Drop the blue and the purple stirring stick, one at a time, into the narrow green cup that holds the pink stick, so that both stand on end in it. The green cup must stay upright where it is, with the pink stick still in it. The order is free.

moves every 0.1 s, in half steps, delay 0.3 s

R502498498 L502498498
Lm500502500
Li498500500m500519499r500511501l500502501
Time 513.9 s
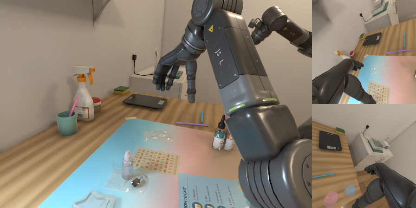C521 R599526463500600500450500587096t515488623i521606624m504606625r487607622l472604602e684499466 L518537367500600500550500413096t515512623i521394624m504394625r487393622l472396602e548544296

Li496500500m500544485r500542494l502524507
L504496501i495500500m502556462r502564467l506554496
Lm502542456r503552448l507562468
Li498500500m502519468r502523454l504539454
R504498501 Lr501504475l502512462
Lm500501493
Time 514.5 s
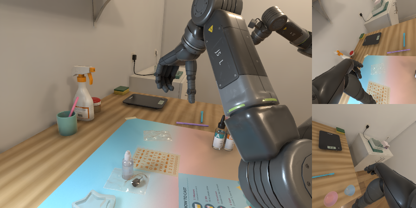C521 R599526463500600500450501587096t515488623i521606624m504606625r487607622l472604602e684498466 L518537367501600500550500413081t515512623i518394624m504438610r488436615l474421609e548544296

Li500501500m500500495r500501497
L503504507502502498500t500494501i499506501r500500498l500500498
L506512520507504495500t500489501i499511501
L508534532515510489500t500488501i500514499
L507558536519514486500t500489499i500514493
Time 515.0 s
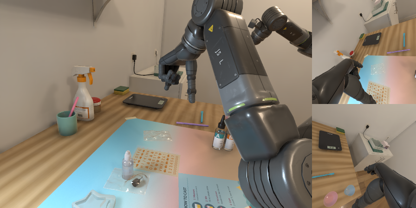C521 R599526463500600500450500587096t515488623i521606624m504606625r487607622l472604602e684499466 L518537368500600500550500413071t515512623i516396624m506456575r490460567l479461561e548543296

L508572542519518486500t500489494i500513486
L510572551519518486500t500487486i501511485
R502496498 L514560562515520487500t500489484i501509489
L516554571513520488500t501491487i501503495
L517544575510522492500t500496494i500503499
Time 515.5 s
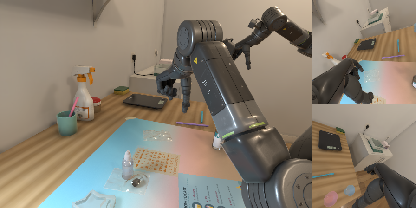C521 R599526463500600500450501587096t515488623i521606624m504606625r487607622l472604602e684499466 L519550377511599512540507409041t515493621i515419615m506456574r490460566l478461560e551552297

L518542579507524493500t500497498
L518536581504524493500t500499500i501503500
L518534583499524494500t500496500i501505499m500500498r500499498l501500498
L520534584495524495500t500499500i500499500m501500500r500499500l501500500e474502578
L519534586493526496500i499498500m500500501r500500501
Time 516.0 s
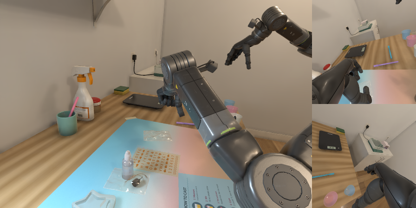C521 R599526463500600500450500587096t515488623i521606624m504606625r487607622l472604602e684498466 L523563396523596517523511403026t516482607i516425608m506456574r490460566l478461560e550555303

L520536584491526496500m500500501r500500501
L518538579486526497500
L517540565486522497500
L513536546490514500500
L508528522496508501500
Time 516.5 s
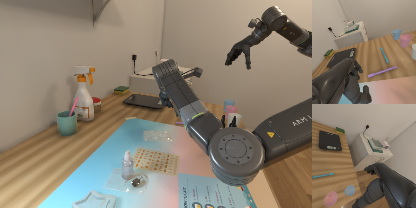C521 R599526463500600500450500587096t515488623i521606624m504606625r487607622l472604602e684498466 L528573417531595505501504400025t516481607i516425607m506456574r490460566l479461560e544555323

hold
hold
hold
hold
hold
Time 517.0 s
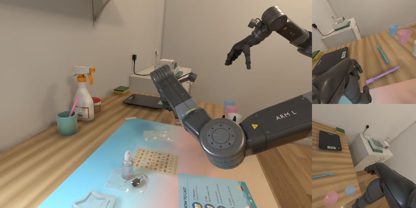C521 R599526463500600500450500587096t515488623i521606624m504606625r487607622l472604602e684498466 L530580424532595496491498400025t516481607i516425607m506456574r490460566l479461560e544557338

hold
L504496499
L504494499
hold
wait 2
L525518499t501497500i501503500
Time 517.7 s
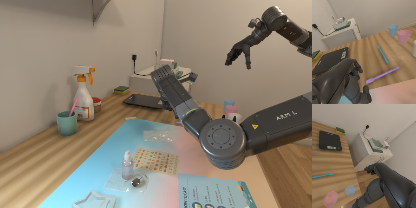C521 R599526463500600500450501587096t515488623i521606624m504606625r487607622l472604602e684498466 L530579424532595496491498400025t516481607i516425607m506456574r490460566l479461560e544557337

L547536499t501495500i501505500
L552544496t501496500
L537534497i500505500
L523526497i500505500
L515518499t500498500i500505500
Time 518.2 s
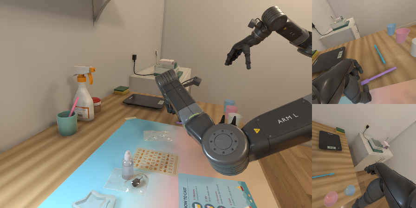C521 R599526463500600500450501587096t515488623i521606624m504606625r487607622l472604602e684498466 L535584424532595496491498400020t517478607i517429607m506456574r490460566l479461560e545559335

L508508500t500497500i500505500
Lt500496500i500505500
L502498498t501496500i501505500
Lt501496500i501505500
Li501505500
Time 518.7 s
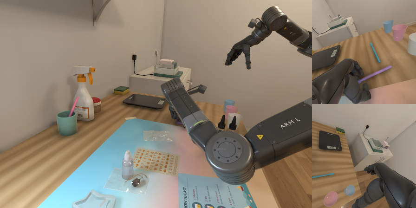C521 R599526463500600500450501587096t515488623i521606624m504606625r487607622l472604602e684498466 L539590424532595496491499400013t517474607i518436608m506456574r490460566l479461560e547563333

Lt500497500i500505500
Lt500496500i500505500
Lt500496500i501505500
Lt500496500i500501500
Lt500496500i500499500
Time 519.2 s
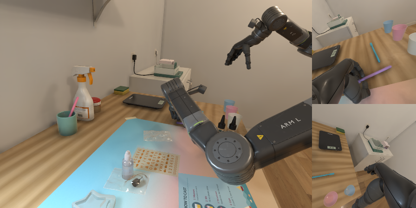C521 R599526463500600500450500587096t515488623i521606624m504606625r487607622l472604602e684498466 L539590424532595496491499400004t518469607i518443608m506456574r490460566l479461560e547563332

Lt500496500
Lt500496500
L502490500t500500499i500502499l500500499
L502482500t500499498i501505498m500500498r500500498l500500498
L502472500m500500497r500500497l500500497
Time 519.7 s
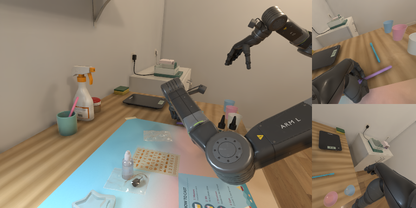C521 R599526463500600500450500587096t515488623i521606624m504606625r487607622l472604602e684498466 L539590424532595496491498400000t518463607i519444608m506456574r490460566l479461560e547563332

L502464498t500497498m500500497r500500497
L502452498m500500497r500500497l501500497
L504448499t500496498m500500497r500500497
L502462498m500500497l501499498
Li500504498m500500497r500500497l500500498
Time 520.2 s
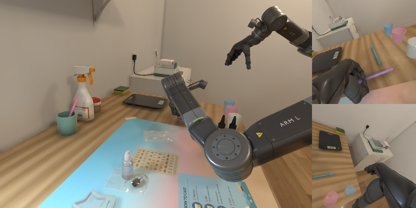C521 R599526463500600500450501587096t515488623i521606624m504606625r487607622l472604602e684498466 L539584424532595496491498400000t518464606i519446608m506456571r490460563l479461557e546561333

Lm500500497l500500498
Lt500495498m500500497r500499498l500499498
Lm500500497r500499498
L494488499498498502500m500499498l500499499
L479472494497496505500m500499498r499499498l500499499
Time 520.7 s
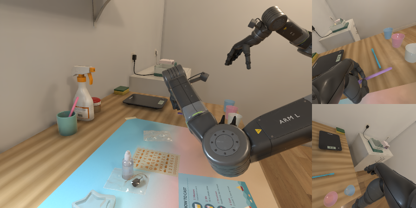C521 R599526463500600500450501587096t515488623i521606624m504606625r487607622l472604602e684498466 L539579424532595496492499400000t518464606i519446608m506456567r490460559l479460554e545559334

L456458487495490513500i501505497l500499499
L432454482492482521500l500499499
L415454478489478526500r500499499
L407456477488478530500l500500499
L403460474487480532500t500494497m500500499r500499499
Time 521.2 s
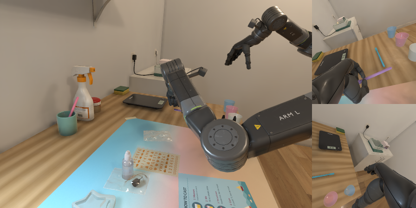C521 R599526463500600500450501587096t515488623i521606624m504606625r487607622l472604602e684498466 L535574423528596495495496400000t518464607i519446608m506455563r490458557l478459552e543556334

L403462474487482534500i501506497
L402464472487482534500
L402464472488484536500
L404464472488484536500i501506496
L404462472488486536500
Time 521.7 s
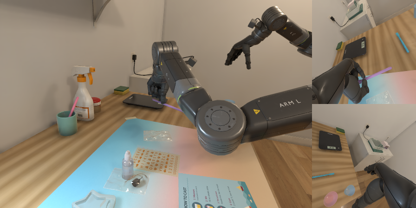C521 R599526463500600500450500587096t515488623i521606624m504606625r487607622l472604602e684498466 L508564416502599486517486402000t518464607i519446608m506455562r490457556l478458551e538546335

L406462473488488536500
L404464470490488537500
L404464470490490539500
L404462468492490539500
L406462469492492539500
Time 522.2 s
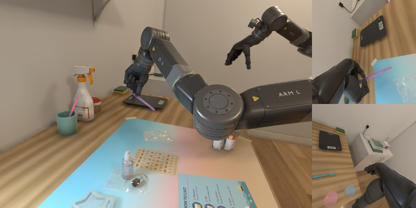C521 R599526463500600500450500587096t515488623i521606624m504606625r487607622l472604602e684498466 L482555408475594475533484407000t518464607i519446608m506455562r490457556l478458551e536538337

L408462469494492540500
L408464469494494540500
L406464469496496542500
L406468469497496542500
L408470469497496542500
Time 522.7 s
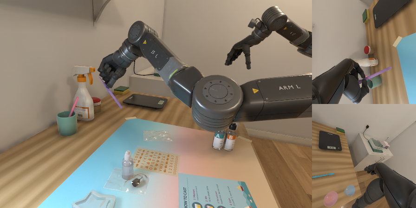C521 R599526463500600500450500587096t515488623i521606624m504606625r487607622l472604602e684498466 L456546400450579466545490411000t518464607i519446608m506455562r490457556l478458551e535533338

L413476468498498538500
L422484472501498535500
L435492479502500529500
L450500486502500521500
L469502490
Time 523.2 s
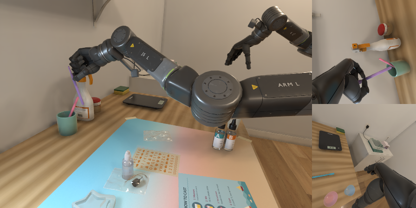C521 R599526463500600500450500587096t515488623i521606624m504606625r487607622l472604602e684498466 L432539391428558461550503413000t518464607i519446608m506455562r490457556l478458551e534531340

hold
hold
hold
hold
L505512505500500502500
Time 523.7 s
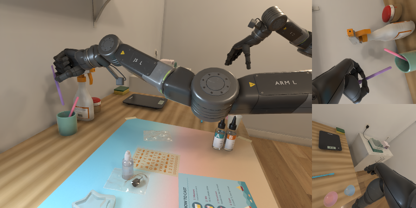C521 R599526463500600500450500587096t515488623i521606624m504606625r487607622l472604602e684498466 L422539388422550461550510414000t518464607i519446608m506455562r490457556l478458551e534530343

L506528509
L506544511500500502500
L501546506500500502500
L499550504
L496548501500500502500
L496542499
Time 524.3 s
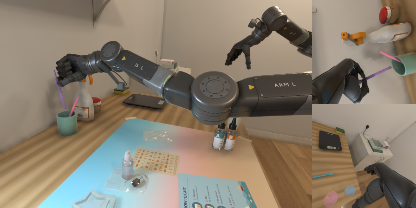C521 R599526463500600500450500587096t515488623i521606624m504606625r487607622l472604602e684498466 L422544390422549461549510414000t518464607i519446608m506455562r490457556l478458551e535533344

L496532497
L500516498
hold
hold
hold
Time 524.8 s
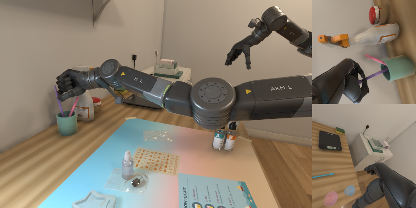C521 R599526463500600500450500587096t515488623i521606624m504606625r487607622l472604602e684498466 L421556390422548461549510414000t518464607i519446608m506455562r490457556l478458551e536536346

hold
L505496497
hold
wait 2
Lt500495498i501505497
L504498499t500498499i500502499
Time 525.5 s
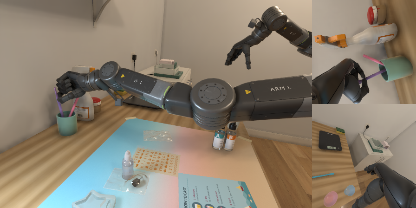C521 R599526463500600500450500587096t515488623i521606624m504606625r487607622l472604602e684498466 L421557390421548461549510414000t518464607i519446608m506455562r490457556l478458551e536537346

Lt500501500i500499500
Lt500502500i500498500
Lt500503500i500497500
Lt500504500i499495500m500500501r500500501l500500501
Lt500507501i499491500m500501505r500503503
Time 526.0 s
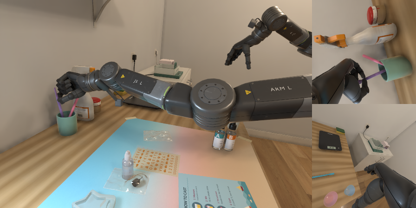C521 R599526463500600500450500587096t515488623i521606624m504606625r487607622l472604602e684498466 L421557390421548461549510414000t518464607i519446608m506455562r490457556l478458551e536537346

Lt499512500i498487500m500502507r500502506l501502505
Lt498512500i498485499m500501509r500501504l501501503
Lt499509501r500500506l501502505
Lt499504500m500499504l500500503
Li500499500m500500502r500500504l500500503
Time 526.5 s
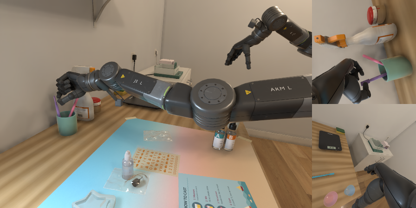C521 R599526463500600500450500587096t515488623i521606624m504606625r487607622l472604602e684498466 L421557390421548461549510414015t517475607i517433608m506457568r490460560l478460554e536537346

L510490502t500500499r500500502l500500502
L520482504m500500501l501501502
L535468507502498498500r500500501
L551454508503494495500e495500464
L569442510506490489500
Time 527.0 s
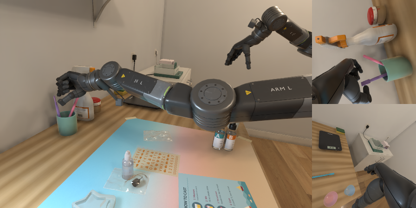C521 R599526463500600500450501587096t515488623i521606624m504606625r487607622l472604602e684498466 L421557390421548461549510414025t516481607i516426607m506457574r490460565l478460558e536537346

L586436509509486484500
L598434508512484482500
L605438505512482482500
L607448504512482482500
L609454504514482480500
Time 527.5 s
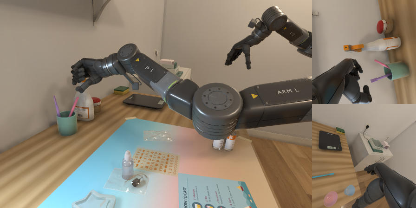C521 R599526463500600500450500587096t515488623i521606624m504606625r487607622l472604602e684498466 L437545393429556458556510418024t516481607i516426607m506456574r490460566l479461559e535537337

L609460504514482480500
L613466507514480482500
L616474511514482482500
L616480513516482483500e501502523
L615488515516482483500
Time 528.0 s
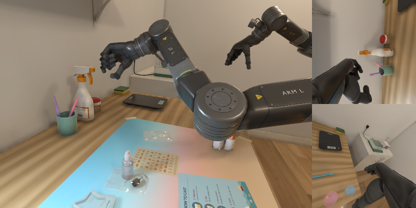C521 R599526463500600500450501587096t515488623i521606624m504606625r487607622l472604602e684498466 L464534394444570456569510428024t516481607i516426607m506456574r490460566l479461559e535536334

L615496517515482485500
L604504521515484485500e505510534
L587506522513488486500e493470505
L576508520511490488500e484430478
L576514518513488488500e484412470
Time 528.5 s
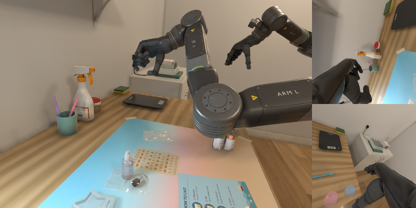C521 R599526463500600500450501587096t515488623i521606624m504606625r487607622l472604602e684498466 L493532398460582459580509440024t516481607i516426607m506456574r490460566l479461559e536538339

L589522524517486487500e489416483
L598532530517484485500e495430505
L599540533517484485500e498450518
L597544536520486484500e501468527
L594552540522486484500e503478535
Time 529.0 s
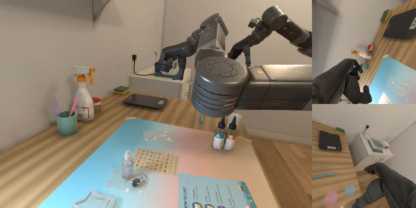C521 R599526463500600500450500587096t515488623i521606624m504606625r487607622l472604602e684498466 L514537404472590466586508450024t516481607i516426607m506456574r490460566l479461559e533523336

L589556543521486486500e503480537
L585560544521486486500e507480546
L583566543521486486500e507484546
L577572544523486486500e507502546
L569576543523486486500e507524544
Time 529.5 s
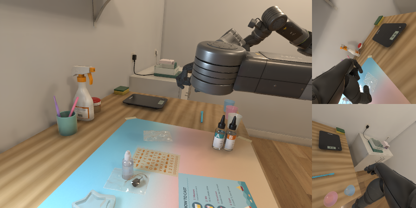C521 R599526463500600500450500587096t515488623i521606624m504606625r487607622l472604602e684498466 L537550414487597479593504462024t516481607i516426607m506456574r490460566l479461559e533515343

L563582543523488486500e508542540
L552580537521490488500
L537570528
L522552515505498497500
L511524508
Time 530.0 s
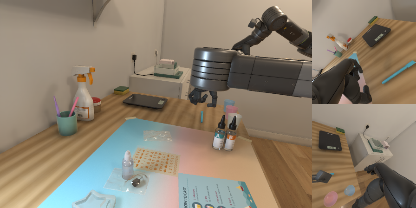C521 R599526463500600500450500587096t515488623i521606624m504606625r487607622l472604602e684498466 L555570426499600497596500473024t516481607i516426607m506456574r490460566l479461559e535517354

L504504501502500500500
hold
hold
hold
hold
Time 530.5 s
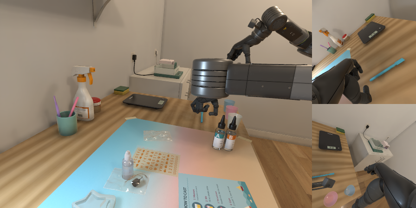C521 R599526463500600500450501587096t515488623i521606624m504606625r487607622l472604602e684498466 L559579430502600501597499475024t516481607i516426607m506456574r490460566l479461559e537523359

L500498500
hold
L500498500
L502498500
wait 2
L505520515t500496500i500505500
L509540528
L510546531
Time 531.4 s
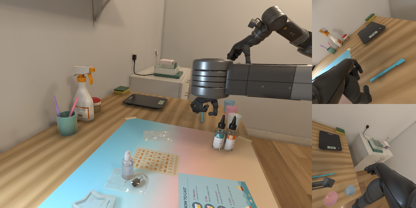C521 R599526463500600500450500587096t515488623i521606624m504606625r487607622l472604602e684498466 L558579430502600501597499475024t516481607i516426607m506456574r490460566l479461559e537523359

L509536524i500505500e511514527
L507526514t501497500
L505516507i501505501
L502508502t501497500i501505500
Lt500497500i500505500
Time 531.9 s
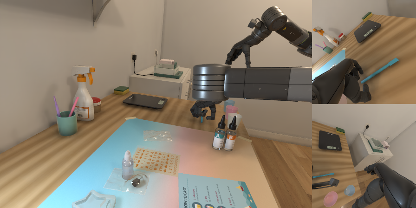C521 R599526464500600500450501587096t515488623i521606624m504606625r487607622l472604602e684498466 L560588435502600501597498475018t517477607i517431607m506456574r490460566l479461559e539527364

Lt500497500i500505500
Lt500496500i500505500
Lt500496500i501505500
Lt500496500i501505500
Lt500496500i500505500
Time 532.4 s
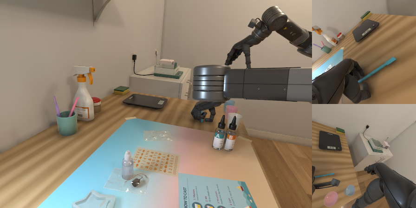C521 R599526463500600500450500587096t515488623i521606624m504606625r487607622l472604602e684498466 L560590436502600501597499475010t517472607i518439608m506456574r490460566l479461559e539528365

Lt500496499i500505500
Lt500496500i500505500
Lt500500499i500501500
Lt500499499i500502499r500500499
L502498498t501497497i501504497m500500497r500500497l500500498
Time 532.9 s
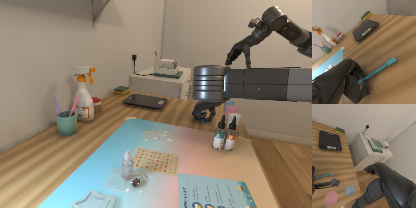C521 R599526463500600500450500587096t515488623i521606624m504606625r487607622l472604602e684498466 L560590436502600501597499475001t517467607i519445608m506456574r490460566l479461559e539528365

L502490498t501494497i501505496
L502482498i501505497m500500497r500500497l501500497
L502470500t500494498i501506497m500500497r500500497
L502464500m500500497l501499497
L502454500i501507497m500500497r500500497
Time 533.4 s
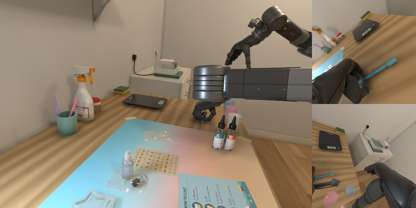C521 R599526463500600500450501587096t515488623i521606624m504606625r487607622l472604602e684498466 L560590436502600501597499475000t518465605i519447607m507456572r490460564l479461558e539528365

L502450498m500500497r500500497l500500498
L502462498m500500497l500500498
Lm500500497r500499497l500500498
hold
L502498500m500499497l500499499
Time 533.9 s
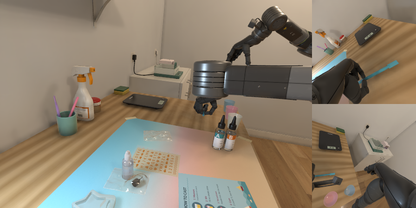C521 R599526463500600500450500587096t515488623i521606624m504606625r487607622l472604602e684498466 L560581436502600501597499475000t517465606i519447608m507456568r490460560l479460554e539525365

hold
L495488497500500502500r499499499l500499499
L477472491497504504500e493480484
L455458483494508509500e488468471
L434450474488514518500i502507495r500498499l500499499e486464460
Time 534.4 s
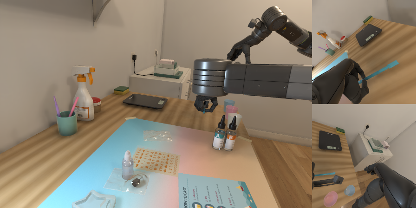C521 R599526463500600500450501587096t515488623i521606624m504606625r487607622l472604602e684498466 L560579436502600501597499475000t517465606i519447608m507455563r490459557l479460552e539524365

L419448469485518523500e486468456
L411450467483520525500e486470448
L409456467483520525500e487476444
L407456467482520527500e490478447
L407460465482518527500e492484447
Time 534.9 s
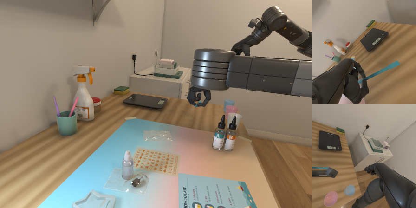C521 R599526463500600500450500587096t515488623i521606624m504606625r487607622l472604602e684498466 L547570431491599494594507466000t517465606i521448608m507455563r490457556l478458551e536517357

L409462465482518527500e494488448
L407462467482518527500e496492450
L407466467480518527500t502495498e496494448
L407466467480518527500e498498451
L407466467482518527500e500498451
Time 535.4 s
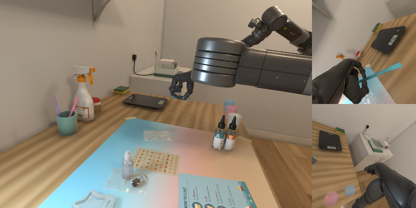C521 R599526463500600500450500587096t515488623i521606624m504606625r487607622l472604602e684498466 L522560423468593483584520450000t517465606i522448608m507455563r490457556l478458551e534512343

L405466466482518527500e501498453
L405466466482518527500
L405466466480518527500
L403468466480518527500
L402468468480518527500
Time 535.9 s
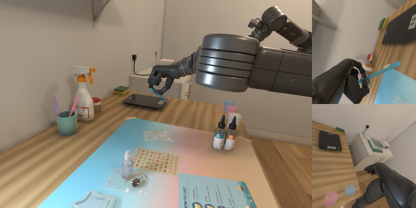C521 R599526463500600500450500587096t515488623i521606624m504606625r487607622l472604602e684498466 L497551414445580475570527433000t518465606i522448608m507455563r490457556l478458551e533511331

L404470468480518527500
L404470468480516527500
L404472468480516527500e504500482
L402474470480516527500e502498490
L402476470480518527500e501498494
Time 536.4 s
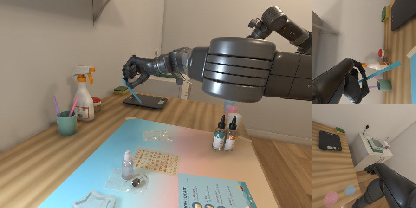C521 R599526463500600500450500587096t515488623i521606624m504606625r487607622l472604602e684498466 L471543406425560472552527419000t518465606i522448608m507455563r490457556l478458551e534512321

L400480469478516526500
L398480469478516526500
L404486470478516526500
L416492473481516523500
L431498478486512518500
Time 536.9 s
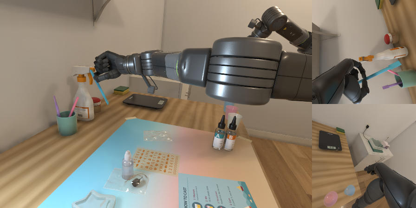C521 R599526463500600500450500587096t515488623i521606624m504606625r487607622l472604602e684499466 L445537398411537475535521409000t518465606i522448608m507455563r490457556l478458551e535512319

L446502483492506511500
L467502489
L487498495
hold
hold
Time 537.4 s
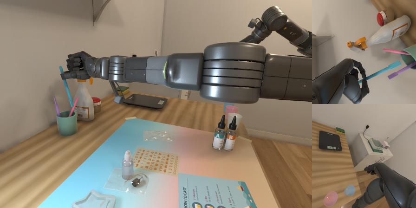C521 R599526463500600500450500587096t515488623i521606624m504606625r487607622l472604602e684498466 L426535392404519480522512403000t518465606i522448608m507455563r490457556l478458551e534515325

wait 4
L504494499
Lt502494498
hold
hold
L498510500
L494526501
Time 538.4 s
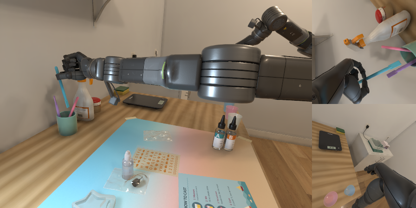C521 R599526463500600500450500587096t515488623i521606624m504606625r487607622l472604602e684498466 L422536391404518480522511403000t518465606i522448608m507455563r490457556l478458551e533515327

L496542501502502498500
L500546500
L507548495
L511544494e502520502
L513538495
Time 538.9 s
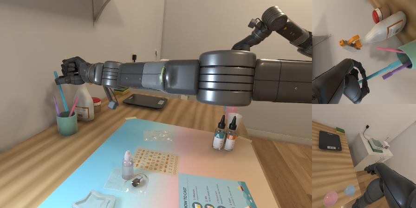C521 R599526463500600500450500587096t515488623i521606624m504606625r487607622l472604602e684498466 L421541391404518481522512403000t518465606i522448608m507455563r490457556l478458551e533518329

L511528496
L509516498
hold
L504496499
hold
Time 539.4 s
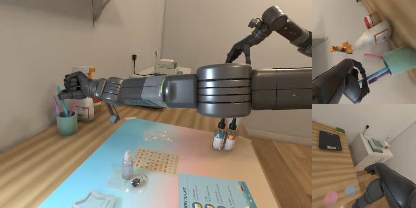C521 R599526463500600500450500587096t515488623i521606624m504606625r487607622l472604602e684498466 L423552390404519481521512403000t518465606i522448608m507455563r490457556l478458551e534523329

hold
Lt501497499i499504498
L502498498t499500500i500501500
Lt500501500i500499500
Lt500502500i501498500
Lt501502499i501497499
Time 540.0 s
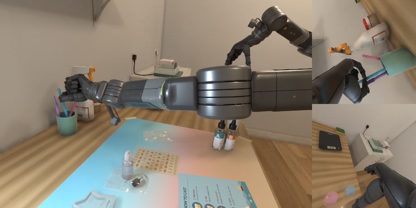C521 R599526463500600500450500587096t515488623i521606624m504606625r487607622l472604602e684498466 L423553390404519481521512403000t518465607i521448608m507455563r490457556l478458551e534524328

Lt500503500i500496500m500500501
L508494502t499508500i499489500m500501505r500501502l500501501
L514490503t499511501i497485500m500501506r500502506l501502505
L526482503t497512501i497484500m500500506r500502504l500502504
L542472506t499508501m499500506r500502507l501502506
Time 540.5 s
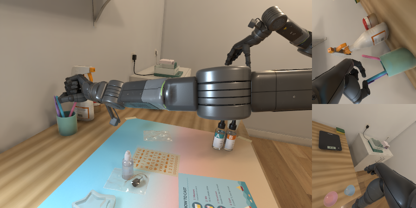C521 R599526463500600500450500587096t515488623i521606624m504606625r487607622l472604602e684498466 L423553390404519481521512403004t518468606i522444608m507455563r490457556l478458551e534524329

L561464510t499503499i497495499m499500505
L577454514r500501505l501500504
L585450515m500500502r500500502l500500502
L585450515
L575456513
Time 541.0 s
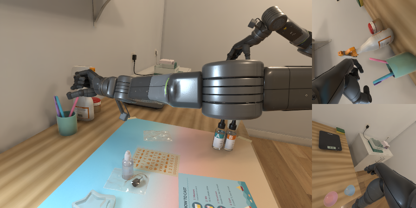C521 R599526463500600500450501587096t515488623i521606624m504606625r487607622l472604602e684498466 L432548392404519481521512403025t516481607i518426608m506456573r490460564l479461558e534521322

L561464510
L536478505
hold
hold
L502496498
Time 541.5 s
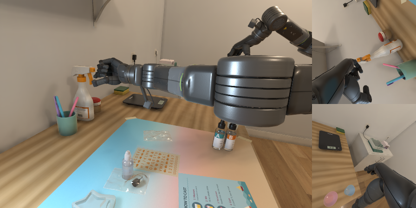C521 R599526463500600500450501587096t515488623i521606624m504606625r487607622l472604602e684498466 L450538396404519481521512403025t516481606i517426607m506456574r490460566l478461559e536517312

hold
hold
hold
hold
hold
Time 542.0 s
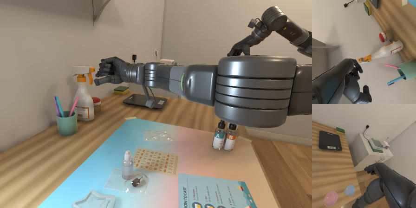C521 R599526463500600500450501587096t515488623i521606624m504606625r487607622l472604602e684498466 L451538396404519481521512403025t516481606i517426607m506456574r490460566l478461559e537517311

hold
hold
hold
hold
hold
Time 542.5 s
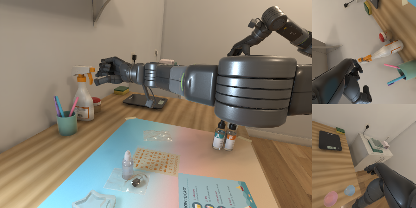C521 R599526463500600500450500587096t515488623i521606624m504606625r487607622l472604602e684498466 L451538396404519481521512403025t516481606i517426607m506456574r490460566l478461559e537517311

hold
hold
hold
hold
hold
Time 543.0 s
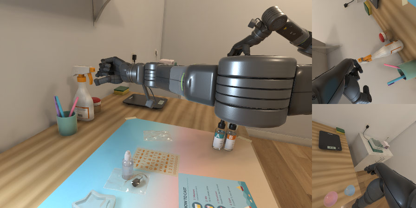C521 R599526463500600500450500587096t515488623i521606624m504606625r487607622l472604602e684498466 L451538396404519481521512403025t516481606i517426607m506456574r490460566l478461559e537517311

done
